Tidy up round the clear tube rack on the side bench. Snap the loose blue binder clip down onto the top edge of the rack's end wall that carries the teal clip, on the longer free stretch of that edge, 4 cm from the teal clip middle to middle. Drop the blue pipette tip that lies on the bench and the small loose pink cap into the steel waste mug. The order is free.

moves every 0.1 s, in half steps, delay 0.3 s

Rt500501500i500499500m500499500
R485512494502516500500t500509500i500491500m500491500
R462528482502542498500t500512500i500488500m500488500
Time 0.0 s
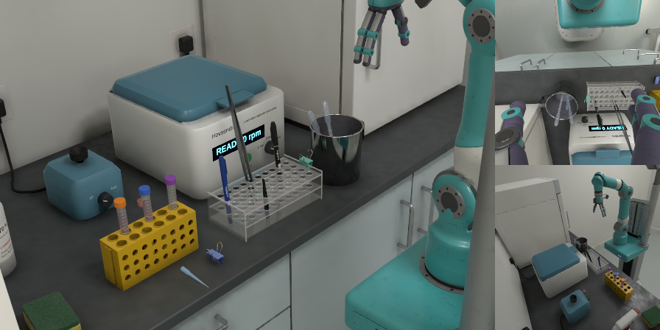C528 R556608551500600500428500430106t500437622i510562623m490562623e589582502

R440544473502564496500t500511499i500489499m500489499
R426554468503580494500t500508499i500490499m500490499
R419560465503588494500t500507500i500489500m500489500
R417562463501590494500t500506500i500488500m500488500
R417560463499590494500t500506500i500488500m500488500
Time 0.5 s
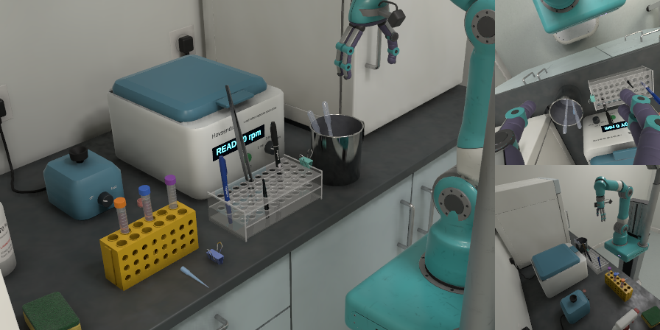C528 R546615546503600501409503459086t500449622i510549623m490549623e589582503

R417560463497590494500t500507500i500488500m500488500
R419562465497590494500t500508500i500488500m500488500
R419562465495592495500t500508500i500488500m500488500
R417560465494592497500t500509500i500488500m500488500
R417560465494590499500t500509500i500488500m500488500
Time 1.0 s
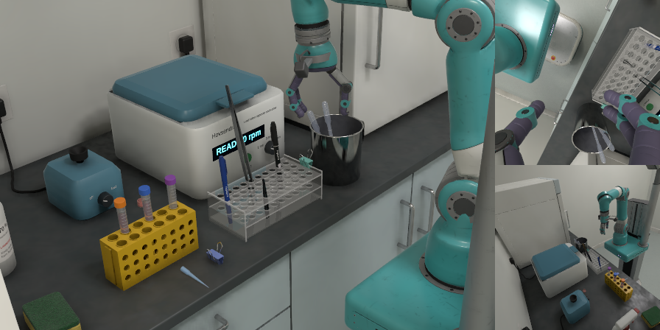C528 R524632536510599496409511540059t500459622i510533623m490533623e579582509

R419562465494590499500t500511500i500489500m500489500
R419562465492592499500t500512500i500495500m500495500
R419560465492590501500t500512500i500496500m500496500
R421560465492590503500t500512500
R424562467492590503500t500511496i500489496m500489496
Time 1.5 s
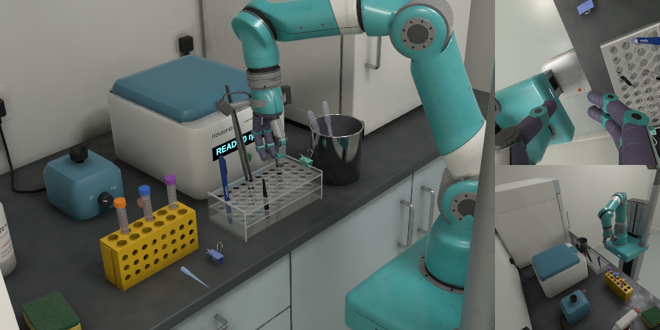C528 R503648526506598484470518594029t500473622i510516623m490516623e562586514

R428566470491592505500t500503500i500499500m500499500
R447570478493584507500t500510496i500493497m500493497
R477572489495572507500t500520491i500486494m500486494
R494564499496550504500t500499501i500503501m500503501
R500552502498522502500t500492504
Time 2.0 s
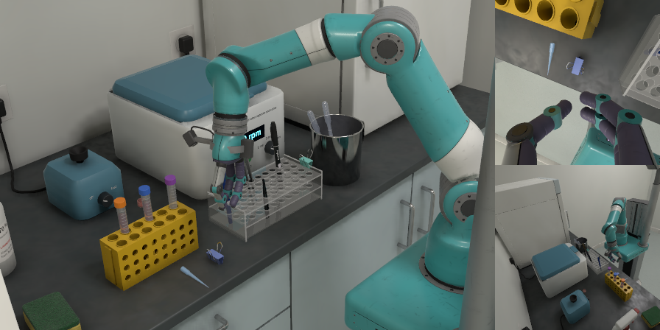C528 R482666517488597478548525584009t500487621i510510622m490510622e551592514

R500534502
hold
hold
hold
hold
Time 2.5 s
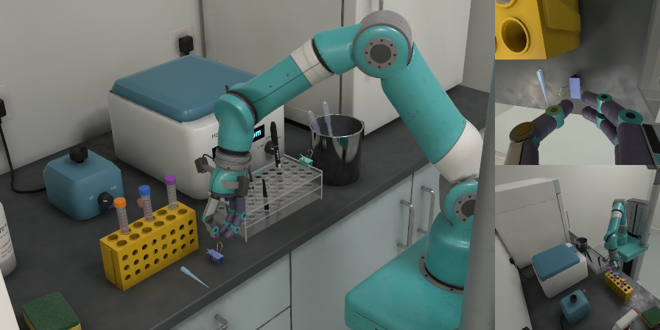C528 R480679516480596481570527566009t500488622i510511623m490511623e548593514

R498512500
R498522500
R498528500
R498526500
R500524500
R500520500
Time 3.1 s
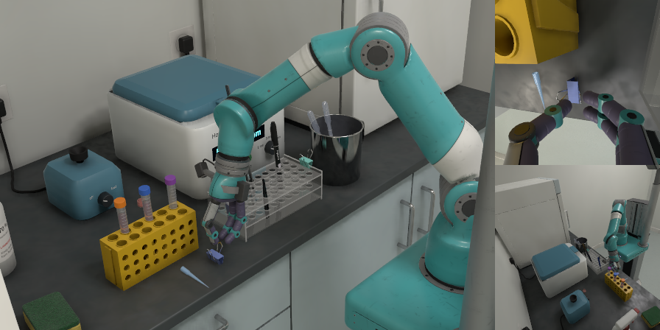C528 R480683516480596481570528566011t500487622i510512623m490512623e546594515

hold
R500502500
hold
hold
hold
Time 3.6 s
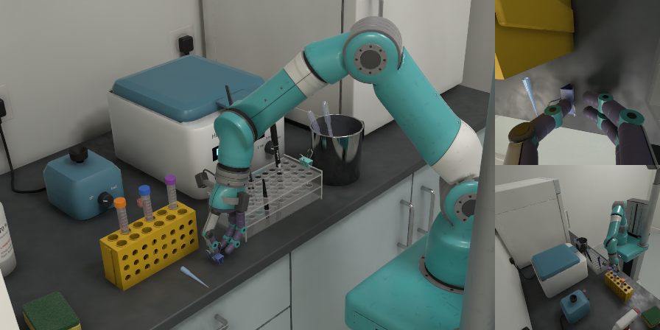C528 R480687516480596481570528566011t500486622i510512623m490512623e544596515

R498500498t500505500i500496500m500496500
R496500496
R495502495t500505500i500496500m500496500
R495502495t500505500i500496500m500496500
Rt500505500i500496500m500496500
R500500498t500506499i500495500m500495500
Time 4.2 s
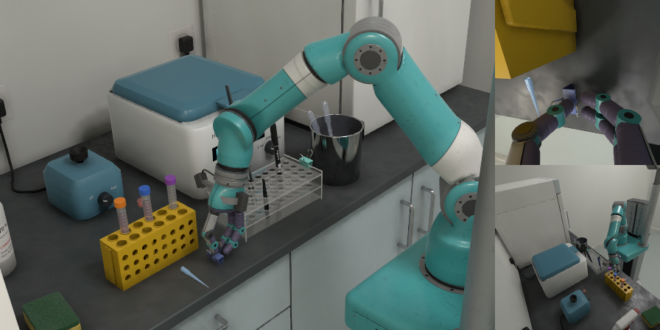C528 R479687516480596481570528566005t500490622i510509623m490509623e544596515

R500486500502500498500t500503499i500499500m500499500
R500466500504502498500t500506497i500497498m500497498
R500436500508502497500t500507497i500495498m500495498
R502416500509500495500t500507497
R508404503511500493500i500495498
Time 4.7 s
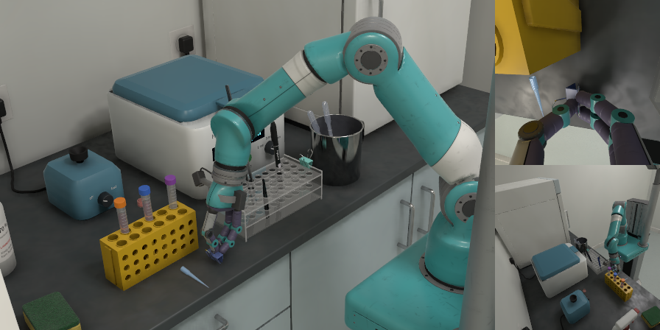C528 R479684515481596482570527566000t500494622i510505623m490505623e544596514

R521406508511502491500t500506497i500495498m500495498
R551432520511502491500t500507497
R578462531511500491500t500508496i500494497m500494497
R593484537511500493500i500493497m500493497
R597496541511502493500m500492496
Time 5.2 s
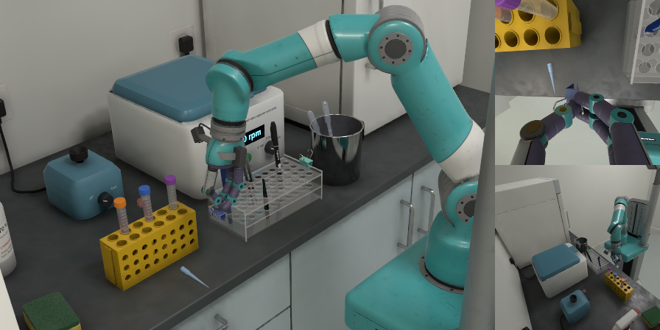C528 R482662517486599491572516567000t500497621i510503622m490503622e552591511

R596502545513502490500
R591502554513500490500
R576502568513500490500t500508496m500493497
R560502584513500488500
R533504595513502488500
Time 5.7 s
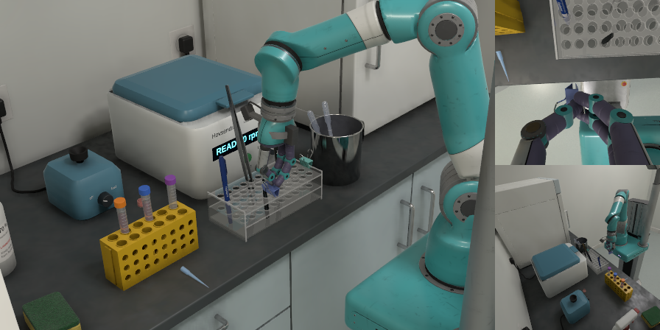C528 R507658528492600502574504567000t500498621i510503622m490503622e571584510

R512504603513502490500
R500502607511500493500
R494502605511500493500
R492502602511500493500
R491506594511500493500
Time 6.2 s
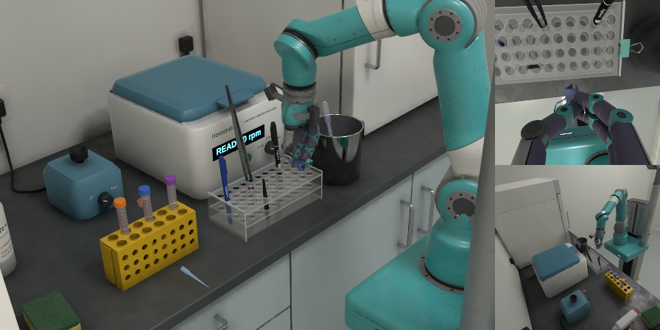C528 R518658552500599513574491566000t500498621i510503622m490503622e573583512

R494522569511500495500
R495536543509500495500
R499538522
R501534512
R502520504
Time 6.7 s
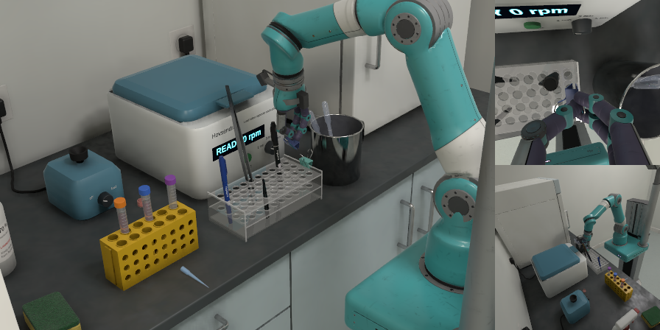C528 R516661575507597521574481565000t500498621i510503622m490503623e563588523

R500506500
hold
hold
R500506502500498498500
R502512504499494494500
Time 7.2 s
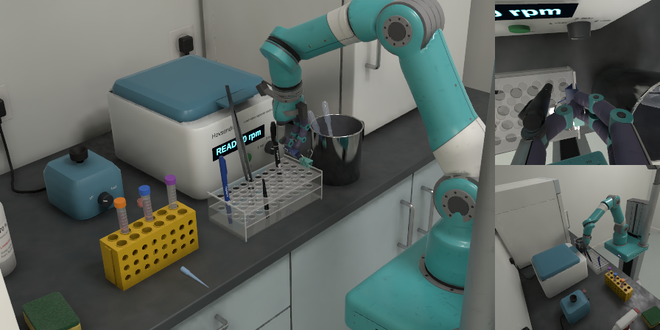C528 R516667577507597523573479565000t500498621i510503622m490503623e561590526

R502512504
R502508504
R502506502
R502506502
R502504502
R502502502498500500500
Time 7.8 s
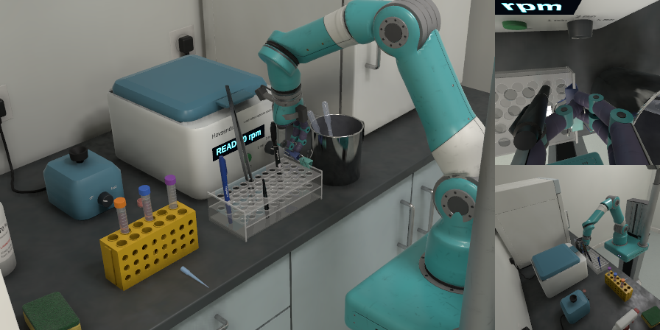C528 R517669578509597523571478567000t500498621i510503622m490503622e560590527

R502502502494500503500
R500502502488500503500
R500502504486498504500
R501502506485498506500
R500502504485500506500t500504498i500495498m500495498
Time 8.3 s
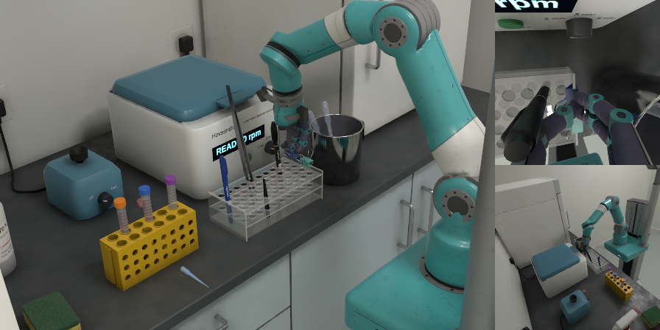C528 R517670578509597521571479567000t500498621i510503622m490503622e560590528

R501502506487500506500t500502500i500497499m500497499
R500502504490498503500
Rt500502499
Rt500503499i500495498m500496498
hold
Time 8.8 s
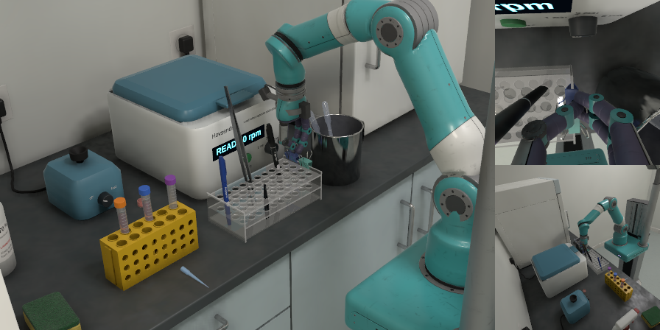C528 R517670579504600507571493570000t500499621i510504623m490504623e560592532

hold
R500508500
R500514498
R500518498
R500524500
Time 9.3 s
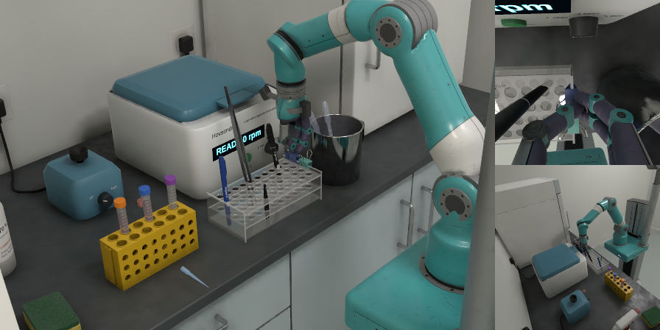C528 R517671579503600506571494570000t500500620i510504623m490504623e560592532

R498524500
R498526500
hold
hold
R500518500
R500512500
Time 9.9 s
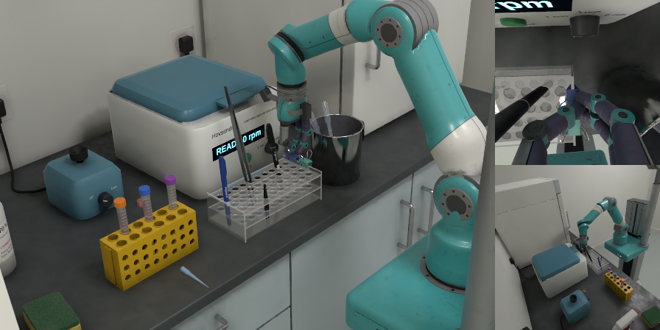C528 R517671579503600506571494570000t500501620i510505623m490505623e559592532

R500506500
R500502500
R500502500
hold
hold
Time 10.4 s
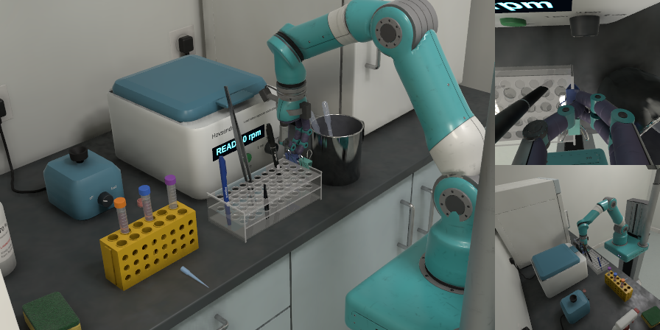C528 R517671579503600506571494570000t500500620i510505623m490505623e560592532

Rt500501499i500495498
Rt500496501i500499499m500499499
Rt500492502i500502500m500503500
Rt500491502i500504500m500504500
Rt500490503i500504500m500504500
Rt500489503m500504500
Rt500489503i500502500
Rt500489503m500501500
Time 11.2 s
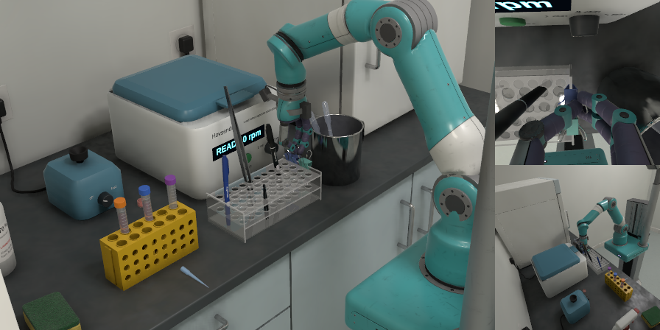C528 R517671579503600506571494570000t500497620i510507623m490507623e559592532

R498500500t500490503i500499500m500499500
R498492500t500491504i500499500
R500482500t500493503
R502470502t500500501
R504456504502500500500t500505499
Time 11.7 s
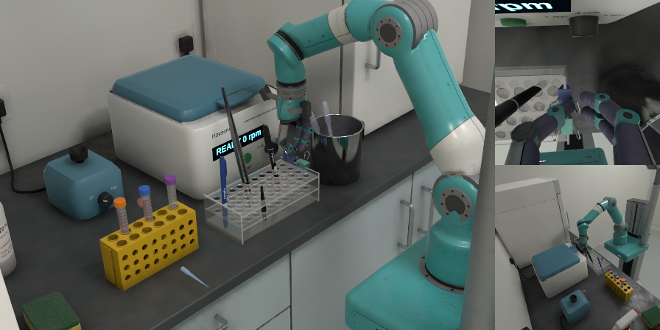C528 R517670579503600506571494570006t500488622i510509623m490509623e560592532

R502438502504496502500t500506498
R496420496507492505500
R488408487507488507500
R472422469509488507500
R447454444509488507500
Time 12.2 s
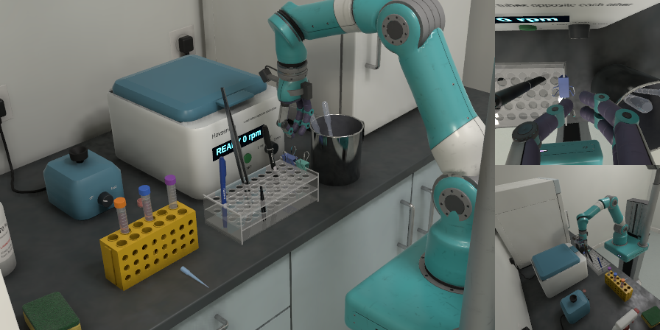C528 R517656579501600509569493572005t500489622i510509623m490509623e563590528

R431480426507488507500
R426494420507488507500
R424500422507490507500
R421502425507490509500
R412502438507488511500
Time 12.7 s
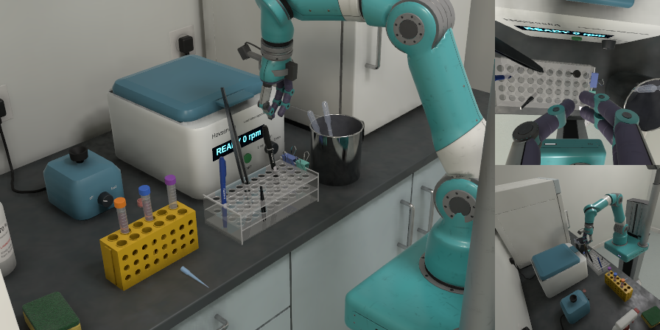C528 R503644564493598516561491579004t500490622i510509623m490509623e563587520

R404502455510488515500
R397502482512488519500
R396502506513488525500
R396502524515488526500
R398502536515488526500
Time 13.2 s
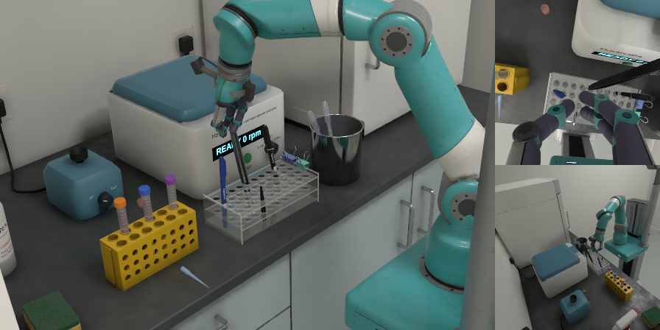C528 R478644550481595524553489584004t500490622i510509623m490509623e552591516

R398506542513488527500
R400512544513488529500
R416534538511488521500
R437568528504486504500
R462592521499486490500
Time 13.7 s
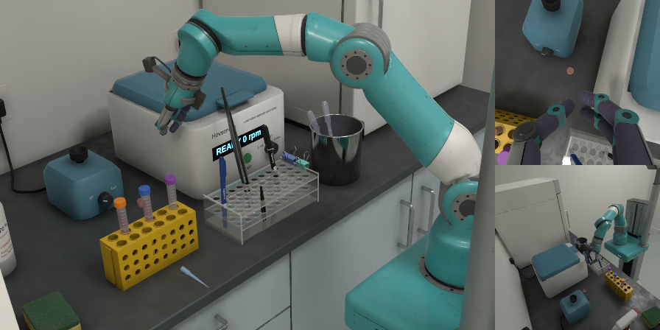C528 R453645557459586531547490588004t500490622i510509623m490509623e541599519

R483604512496488484500
R496598504496492486500
R500586502499496490500
R500572502
R500556500500500498500
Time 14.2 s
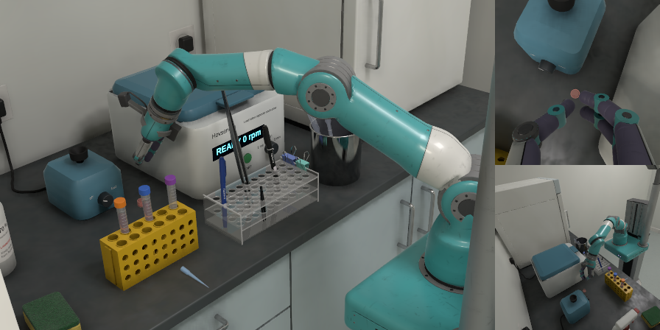C528 R441668562459587527536488593004t500490622i510509623m490509623e527617525

R502536500
hold
hold
hold
hold
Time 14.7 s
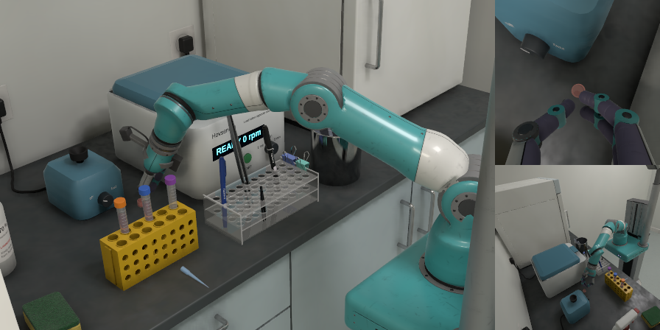C528 R441681562461588527535487593004t500490622i510509623m490509623e525620526

R495512505500500502500t500492500i500509500m500509500
R487522510502500504500t500489500i500512500m500512500
R485528510502500504500
R485526510502500504500i500506500
R487524510
R489522507
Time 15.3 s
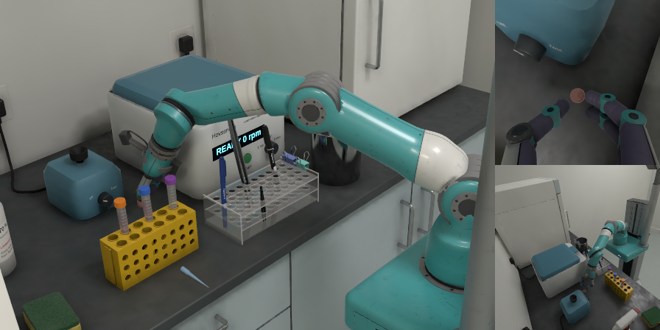C528 R440684563460587527535487593019t500482622i510516623m490516623e524622527

R495514505
hold
hold
Rt500503500i500495500m500496500
Rt500504500m500490500
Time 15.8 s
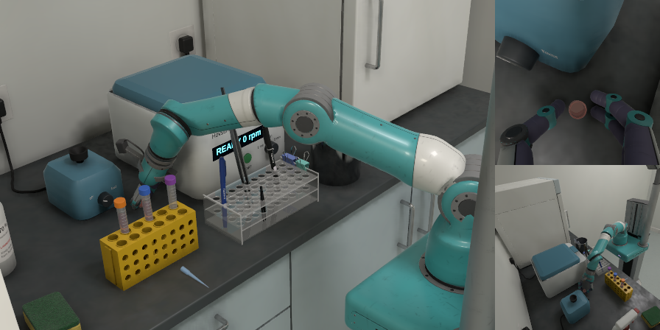C528 R437689565459587528535487593026t500479622i510520623m490520623e522628528

Ri500495500m500496500
R500504500t500504501i500495500m500495500
Rt500504501i500495500m500495500
Rt500504500
R500504500t500502499i500498499m500498499
Rt500505498i500497498m500495498
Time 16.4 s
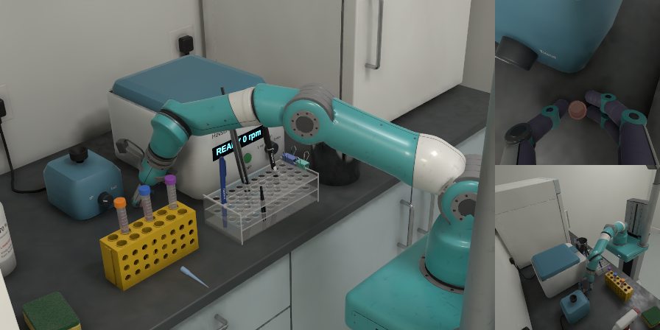C528 R437689565459587528535487593016t500484622i510514623m490516623e522628528

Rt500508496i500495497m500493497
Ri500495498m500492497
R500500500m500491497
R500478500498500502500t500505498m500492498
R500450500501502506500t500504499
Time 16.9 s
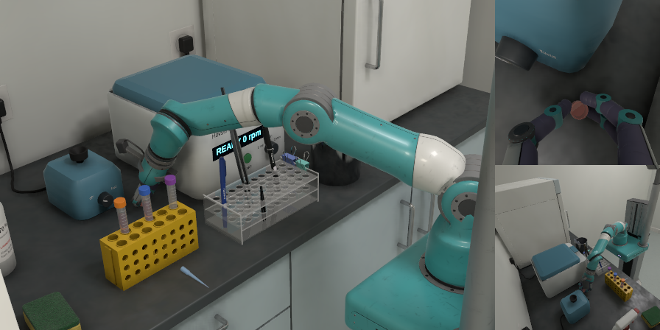C528 R437689565459587528535486593010t500488621i510508621m490515623e522628528

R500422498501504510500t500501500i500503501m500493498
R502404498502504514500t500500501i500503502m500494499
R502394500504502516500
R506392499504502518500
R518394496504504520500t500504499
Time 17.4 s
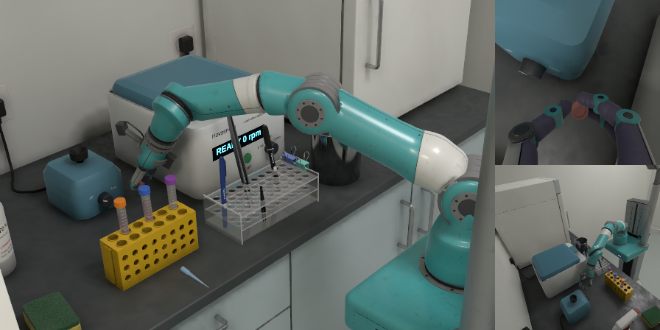C528 R437674565453583530538489592010t500487622i510508621m490515623e525620527

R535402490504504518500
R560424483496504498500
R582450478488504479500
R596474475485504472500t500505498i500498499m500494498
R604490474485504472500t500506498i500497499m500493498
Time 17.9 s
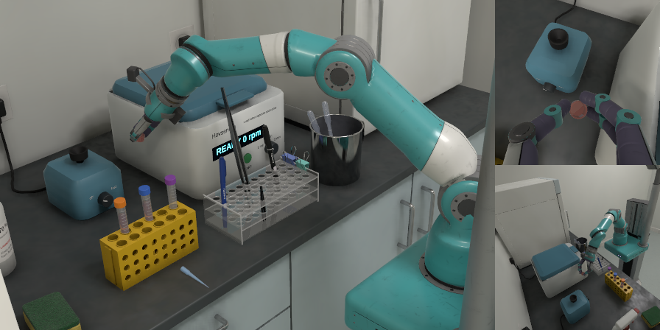C528 R445647563445577533542492590011t500486622i510509622m490514624e538603522

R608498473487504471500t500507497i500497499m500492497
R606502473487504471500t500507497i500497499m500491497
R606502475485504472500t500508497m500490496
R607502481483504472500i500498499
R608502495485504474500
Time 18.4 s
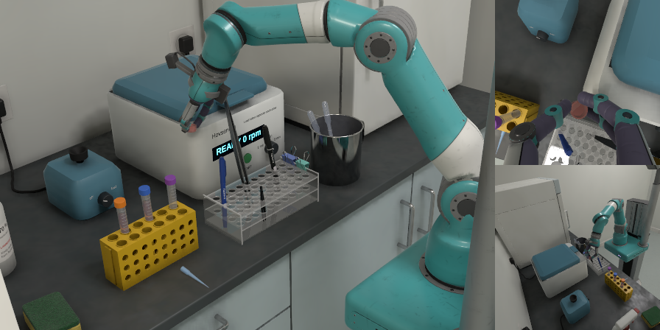C528 R469644556464590525543493590009t500487622i510507622m490515624e550593519

R608500509485504476500m500489496
R604500530488504481500
R598502547490504487500
R594502559493504491500
R590502564493504491500
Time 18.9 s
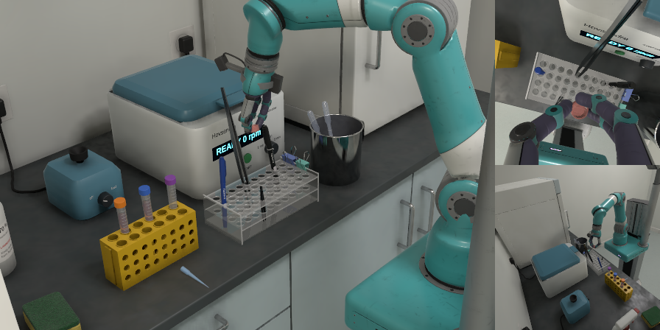C528 R501644556486598512545495589007t500488622i510505621m490515624e567585517

R589500568493504491500
R589500568493504491500
R589502568493504491500
R587506568493504491500
R573526558493504491500
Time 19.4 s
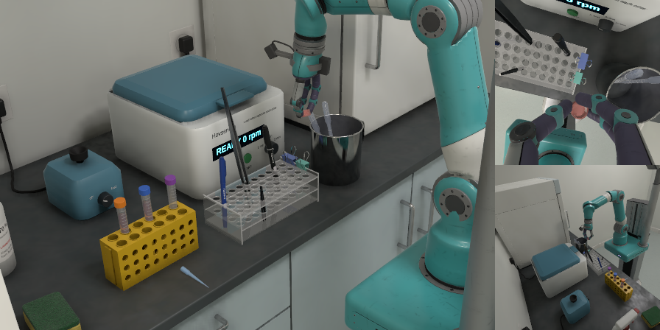C528 R526644573493600506548498588007t500488622i510505621m490515624e574584520

R555550544493504491500
R529568525
R509576509
R500566500
R500550500
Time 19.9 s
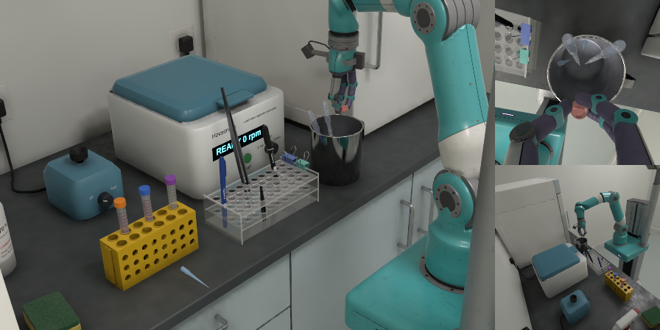C528 R543654585499600500551501586007t500488622i510505621m490515624e574587528

R500528500500500498500t500505498i500501500
Rt500502499i500503501m500492497
Rt500501500
hold
Rm500495499
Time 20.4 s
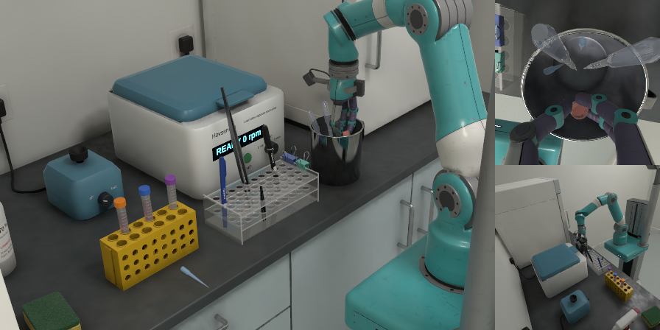C528 R543665585500600500551500586008t500487622i510505621m490515624e573588531

Rt500502499i500499500m500499500
Rt500500499i500500499m500501500
Rt500499500i500501500m500503500
Rt500497500i500504500m500504500
Rt500496500i500505501m500504500
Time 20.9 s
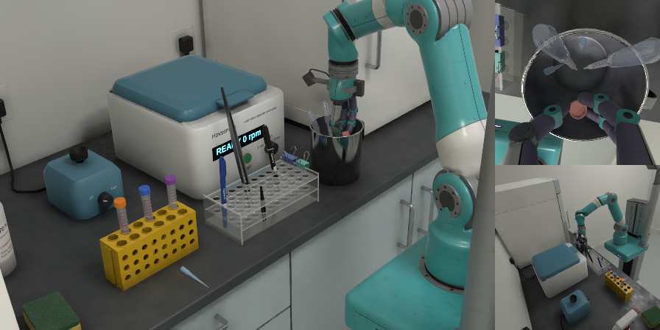C528 R543665585500600500551500586011t500486622i510507621m490515624e573588531

Ri500508501
Ri500508502m500501500
Rt500499500
Rt500499500i500504501
R500496500
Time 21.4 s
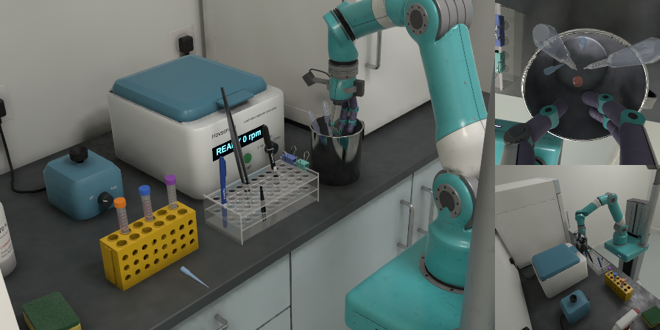C528 R543665585500600500551500586021t500481622i510514622m490519624e573588531

R500478498
R496460496i500501500
R486454484
R474460471
R470472467
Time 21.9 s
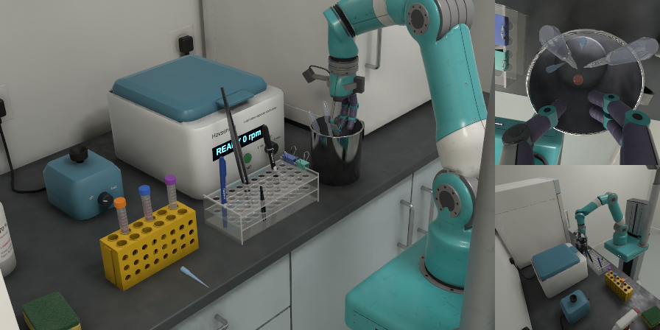C528 R542660585500600500551500586023t500481622i510518623m490519624e573587529

R474484471
R486494484
R495498495
hold
hold
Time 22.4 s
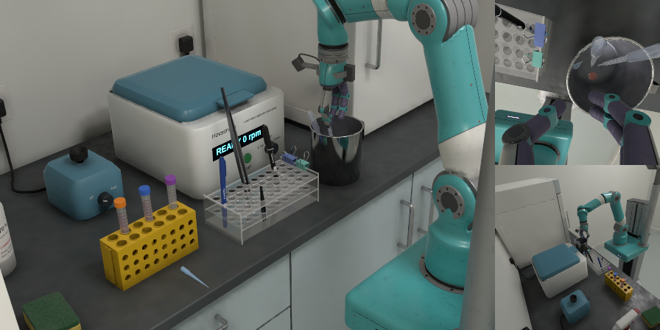C528 R536653578501600500551500586024t500481622i510518623m490519624e573586525

hold
Rt500493502i500507502m500506501
Rt500479505i500521504m500520504
Rt500465502i500534502m500532502
Rt500467499i500536498m500534499
Rt500475495i500526496m500526496
hold
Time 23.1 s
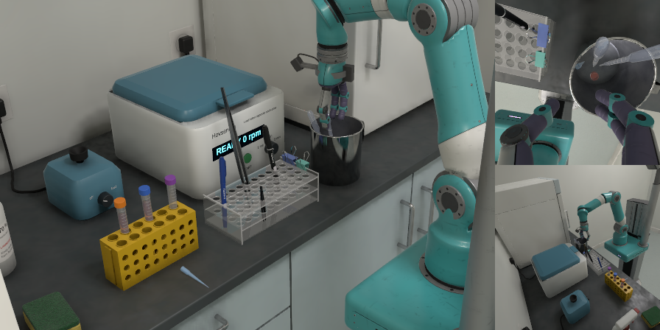C528 R536653578500600500551500586061t500462627i510537627m490537627e573586525

hold
hold
R477496477500478500500t500503500i500496500m500497500
R454492451500452500500t500512500i500488500m500489500
R438490433500434500500t500512500
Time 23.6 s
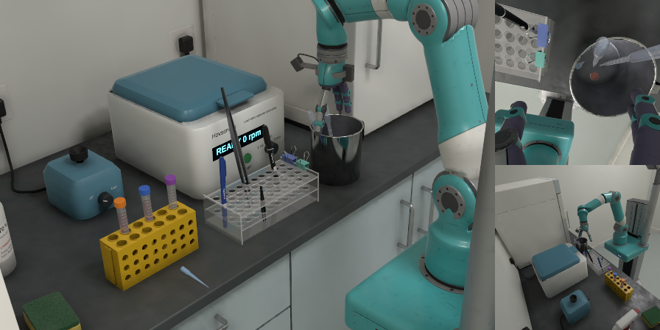C528 R536653578500600500551500586106t500437622i510562623m490562624e573586525

R429490424500424500500t500510500i500490499m500491499
R426492420498420500500t500507500i500490499m500491499
R426494418498420502500t500505500i500490496m500490497
R424496418498420502500t500505499i500489491m500489493
R424496418498420500500t500506497i500487487m500487487
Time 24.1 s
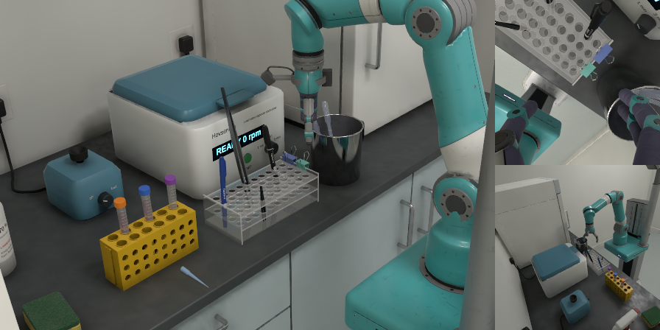C528 R520651560501600501493500600081t500451623i510547623m490548623e570585519

R424500418498420500500t500507494i500489489m500488488
R424502418498418500500t500508491i500489494m500490492
R424504418498418500500t500511488i500490498m500490497
R422510421498418502500t500510491i500488499m500489499
R424524422498414502500t500507495i500495500m500490500
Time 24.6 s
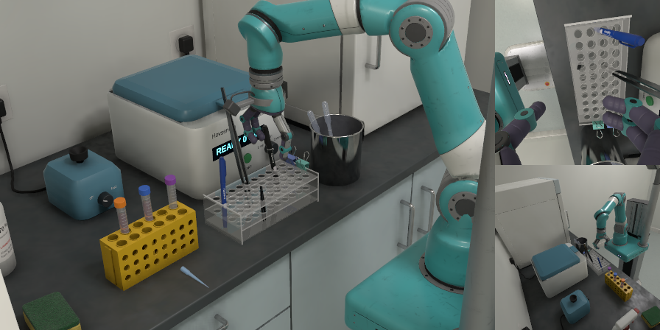C528 R501651540501600501432500573055t500460619i510529610m490530611e563586516

R429538426498412500500t500505499i500495500m500495500
R435554429498414500500t500505500i500496500m500496500
R440566437498416500500t500507500
R445574442498418502500t500508500
R450578448498422502500
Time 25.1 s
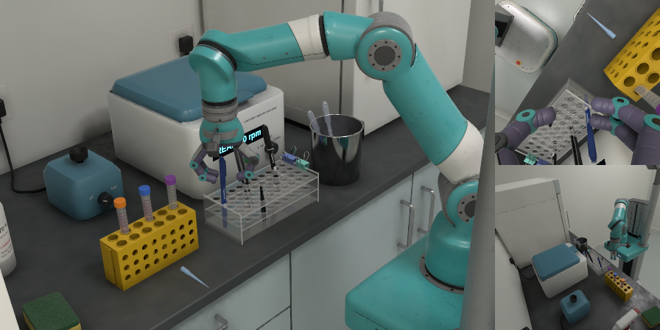C528 R480658517501600500400501495029t500474608i510518609m490518609e545595510

R457572457500432502500t500505500
R466566466500446502500t500500499i500499499m500499499
R480554480498470500500t500501498i500498499m500497499
R493544493498490500500t500500499i500499500m500499500
R498526498t500503500i500499500m500498500
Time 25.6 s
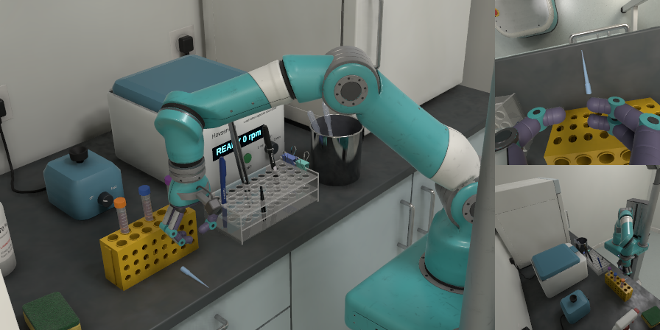C528 R468678504500600501425501434019t500482608i510515609m490516609e532606505

Rt500501501i500501501m500501501
Rt500501501
hold
R500502502i500501500m500501500
R500516502
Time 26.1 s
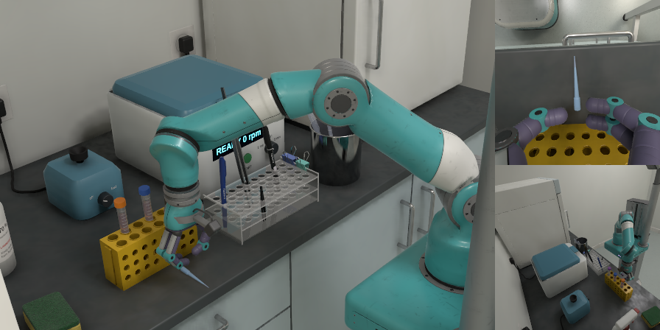C528 R467684503500600500428500431017t500483608i510515609m490515609e530608504

R500530502
R502536500500498500500
R502534500
R500530500
R498524502
R500514502
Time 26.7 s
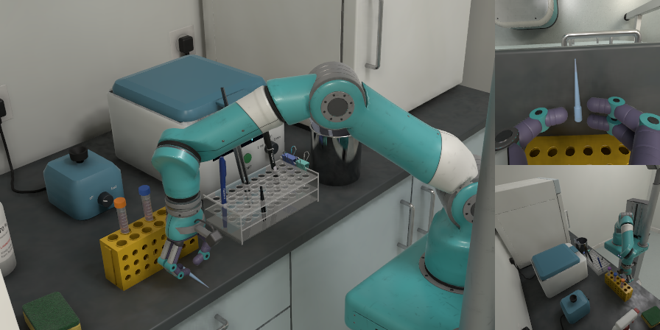C528 R467691503500600500428500430018t500483608i510516609m490515609e528610504

hold
hold
Rt500505500i500496500m500496500
R500502500
R500500500i500496501m500496501
Rt500503501i500496501m500496501
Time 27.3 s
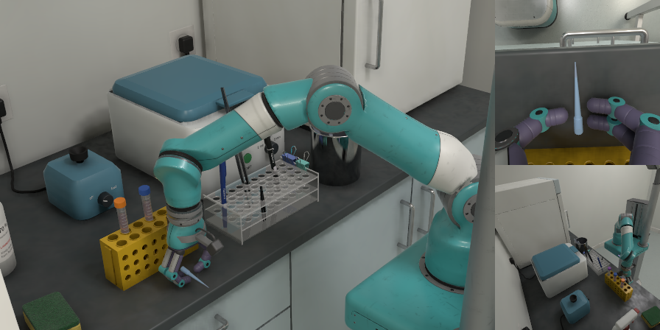C528 R467694503500600500428500430017t500484608i510516609m490515609e527611504

Ri500496501m500496501
Rt500503500i500495500m500495500
Rt500503500i500495500m500495500
Rt500499500i500495500m500499500
Rt500500499i500499499m500499499
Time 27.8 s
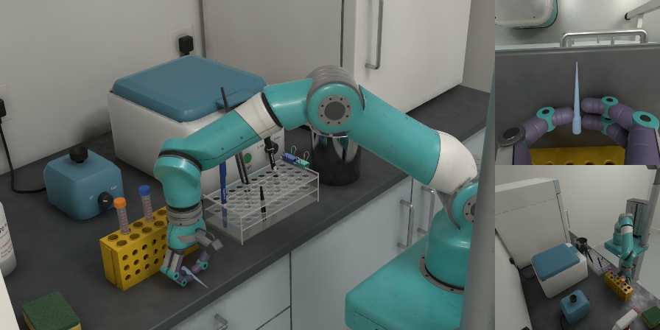C528 R467693503500600500428500430004t500490608i510509609m490509609e527611504

Rt500502497i500499498m500498498
Rt500504498
hold
hold
R500492500i500498499m500498499
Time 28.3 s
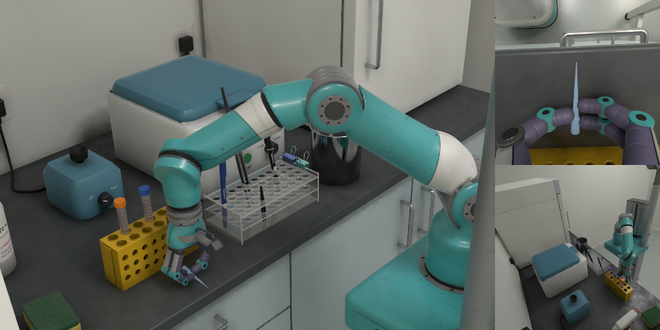C528 R467694503500600500428500430002t500490607i510507608m490507609e527611504

R500484500m500497499
R500480500
R502478500
R502466502502500502500
R505450505
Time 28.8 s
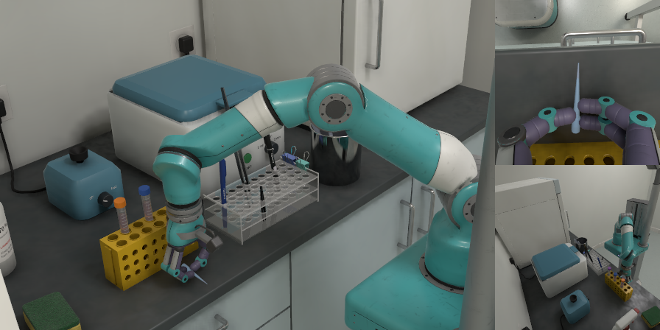C528 R467691503500600500428500430001t500491607i510507608m490507609e528610504

R516434520502500504500
R528424535504500504500
R540420546506500503500
R544420549504500504500
R544420551504500504500
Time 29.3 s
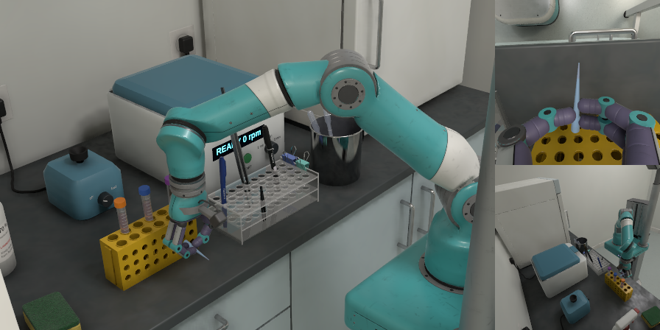C528 R469678506498600502429499430001t500491607i510507608m490507609e533605505

R545422555507502505500
R551432560507502505500
R556444564506500503500
R561458571506500503500
R563470577506500503500
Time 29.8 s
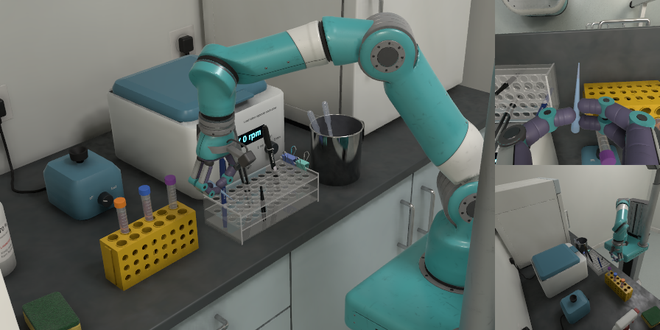C528 R482655522492599507428499431001t500491607i510507608m490507609e552591510

R566484579506500503500
R568496581506500503500
R568500581504500504500
R568500581504500504500
R568502581506500503500
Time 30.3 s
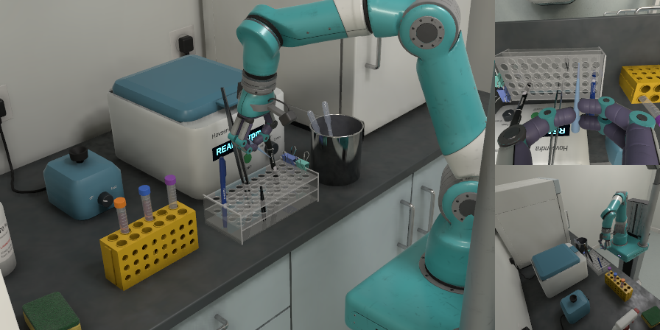C528 R500648543488599512428500430001t500491607i510507608m490507609e568585512

R568502581506500503500
R566504581506500503500
R566508581506500503500
R568512581507502505500
R568516581507502505500
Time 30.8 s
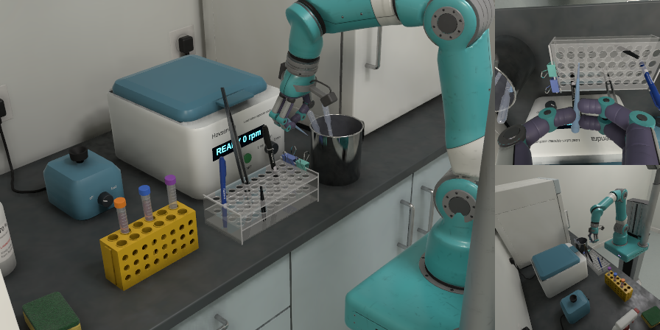C528 R516649562484597516429499430001t500491607i510507608m490507609e576583513

R566520579506500503500
R559528574506500503500
R545544555
R528558533
R512558517502500500500
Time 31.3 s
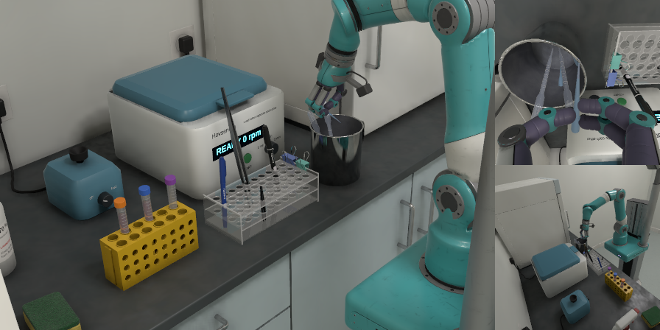C528 R535653585479595521428499430001t500491607i510507608m490507609e579583518

R503546506
R500526500
hold
hold
hold
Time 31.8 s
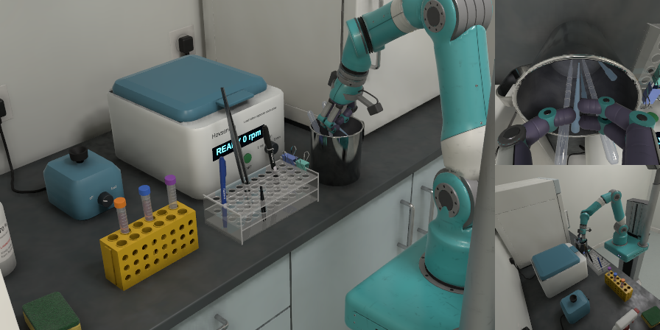C528 R539666590478595522428500430001t500491607i510507608m490507609e578585524

Rt500501500i500499500m500498499
Rt500501500i500499500m500499500
Rt500498500i500502500m500502500
Rt500497500i500503500m500503500
Rt500496500i500504500m500504500
Rt500495500i500506500m500506500
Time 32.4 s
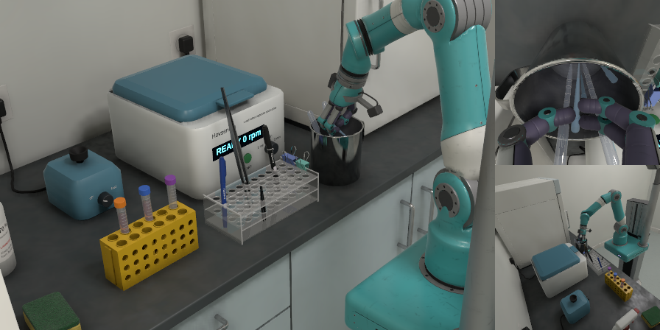C528 R539666590479595522428500430002t500491608i510507609m490508609e578585524

hold
hold
hold
hold
R500490500
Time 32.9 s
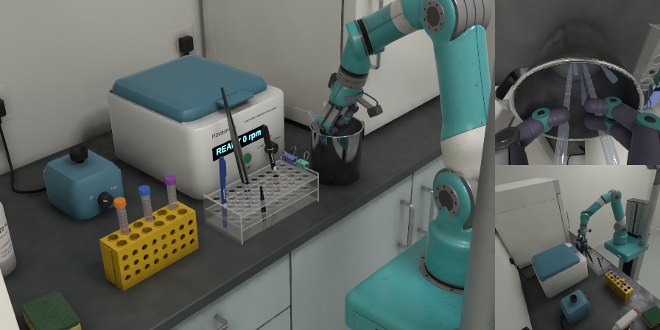C528 R539666590479595522428500430014t500485608i510514609m490514609e578585524

R500468500
R504446496
R507432487
R512430479
R515438474
R515448474
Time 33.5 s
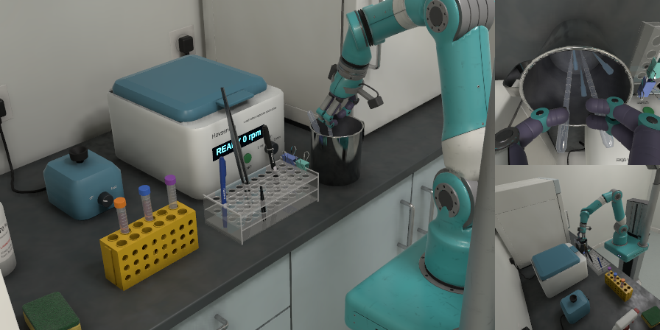C528 R539659590479595522428500430015t500485608i510514609m490514609e579584521

R511458477
R508472485
hold
hold
hold
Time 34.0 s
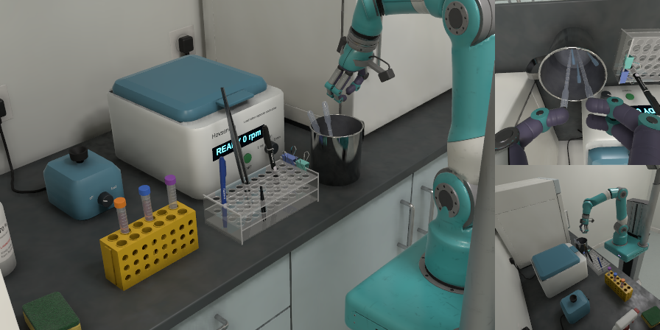C528 R543644583478595522428500430015t500485608i510514609m490514609e584582512

R500500500
hold
hold
hold
hold
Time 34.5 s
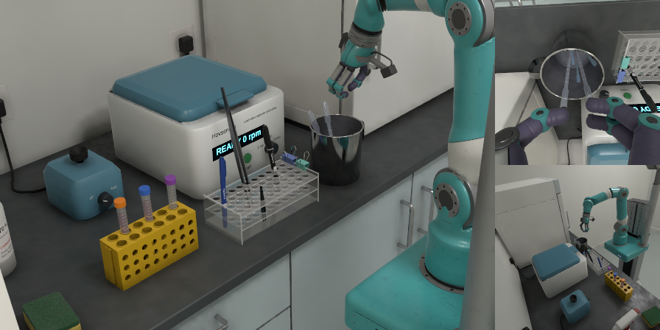C528 R543642582479595522428500430015t500485608i510514609m490514609e584582511

hold
hold
hold
hold
hold
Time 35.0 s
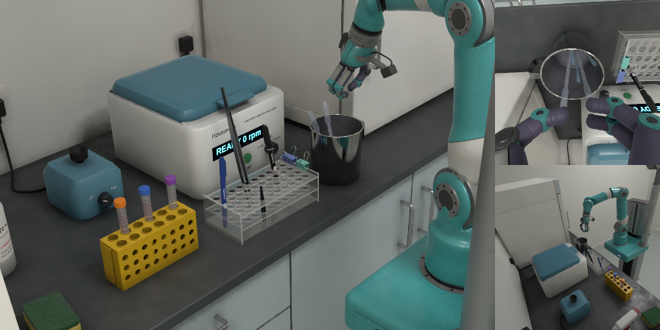C528 R543642582479595522428500430015t500485608i510514609m490514609e584582511

done
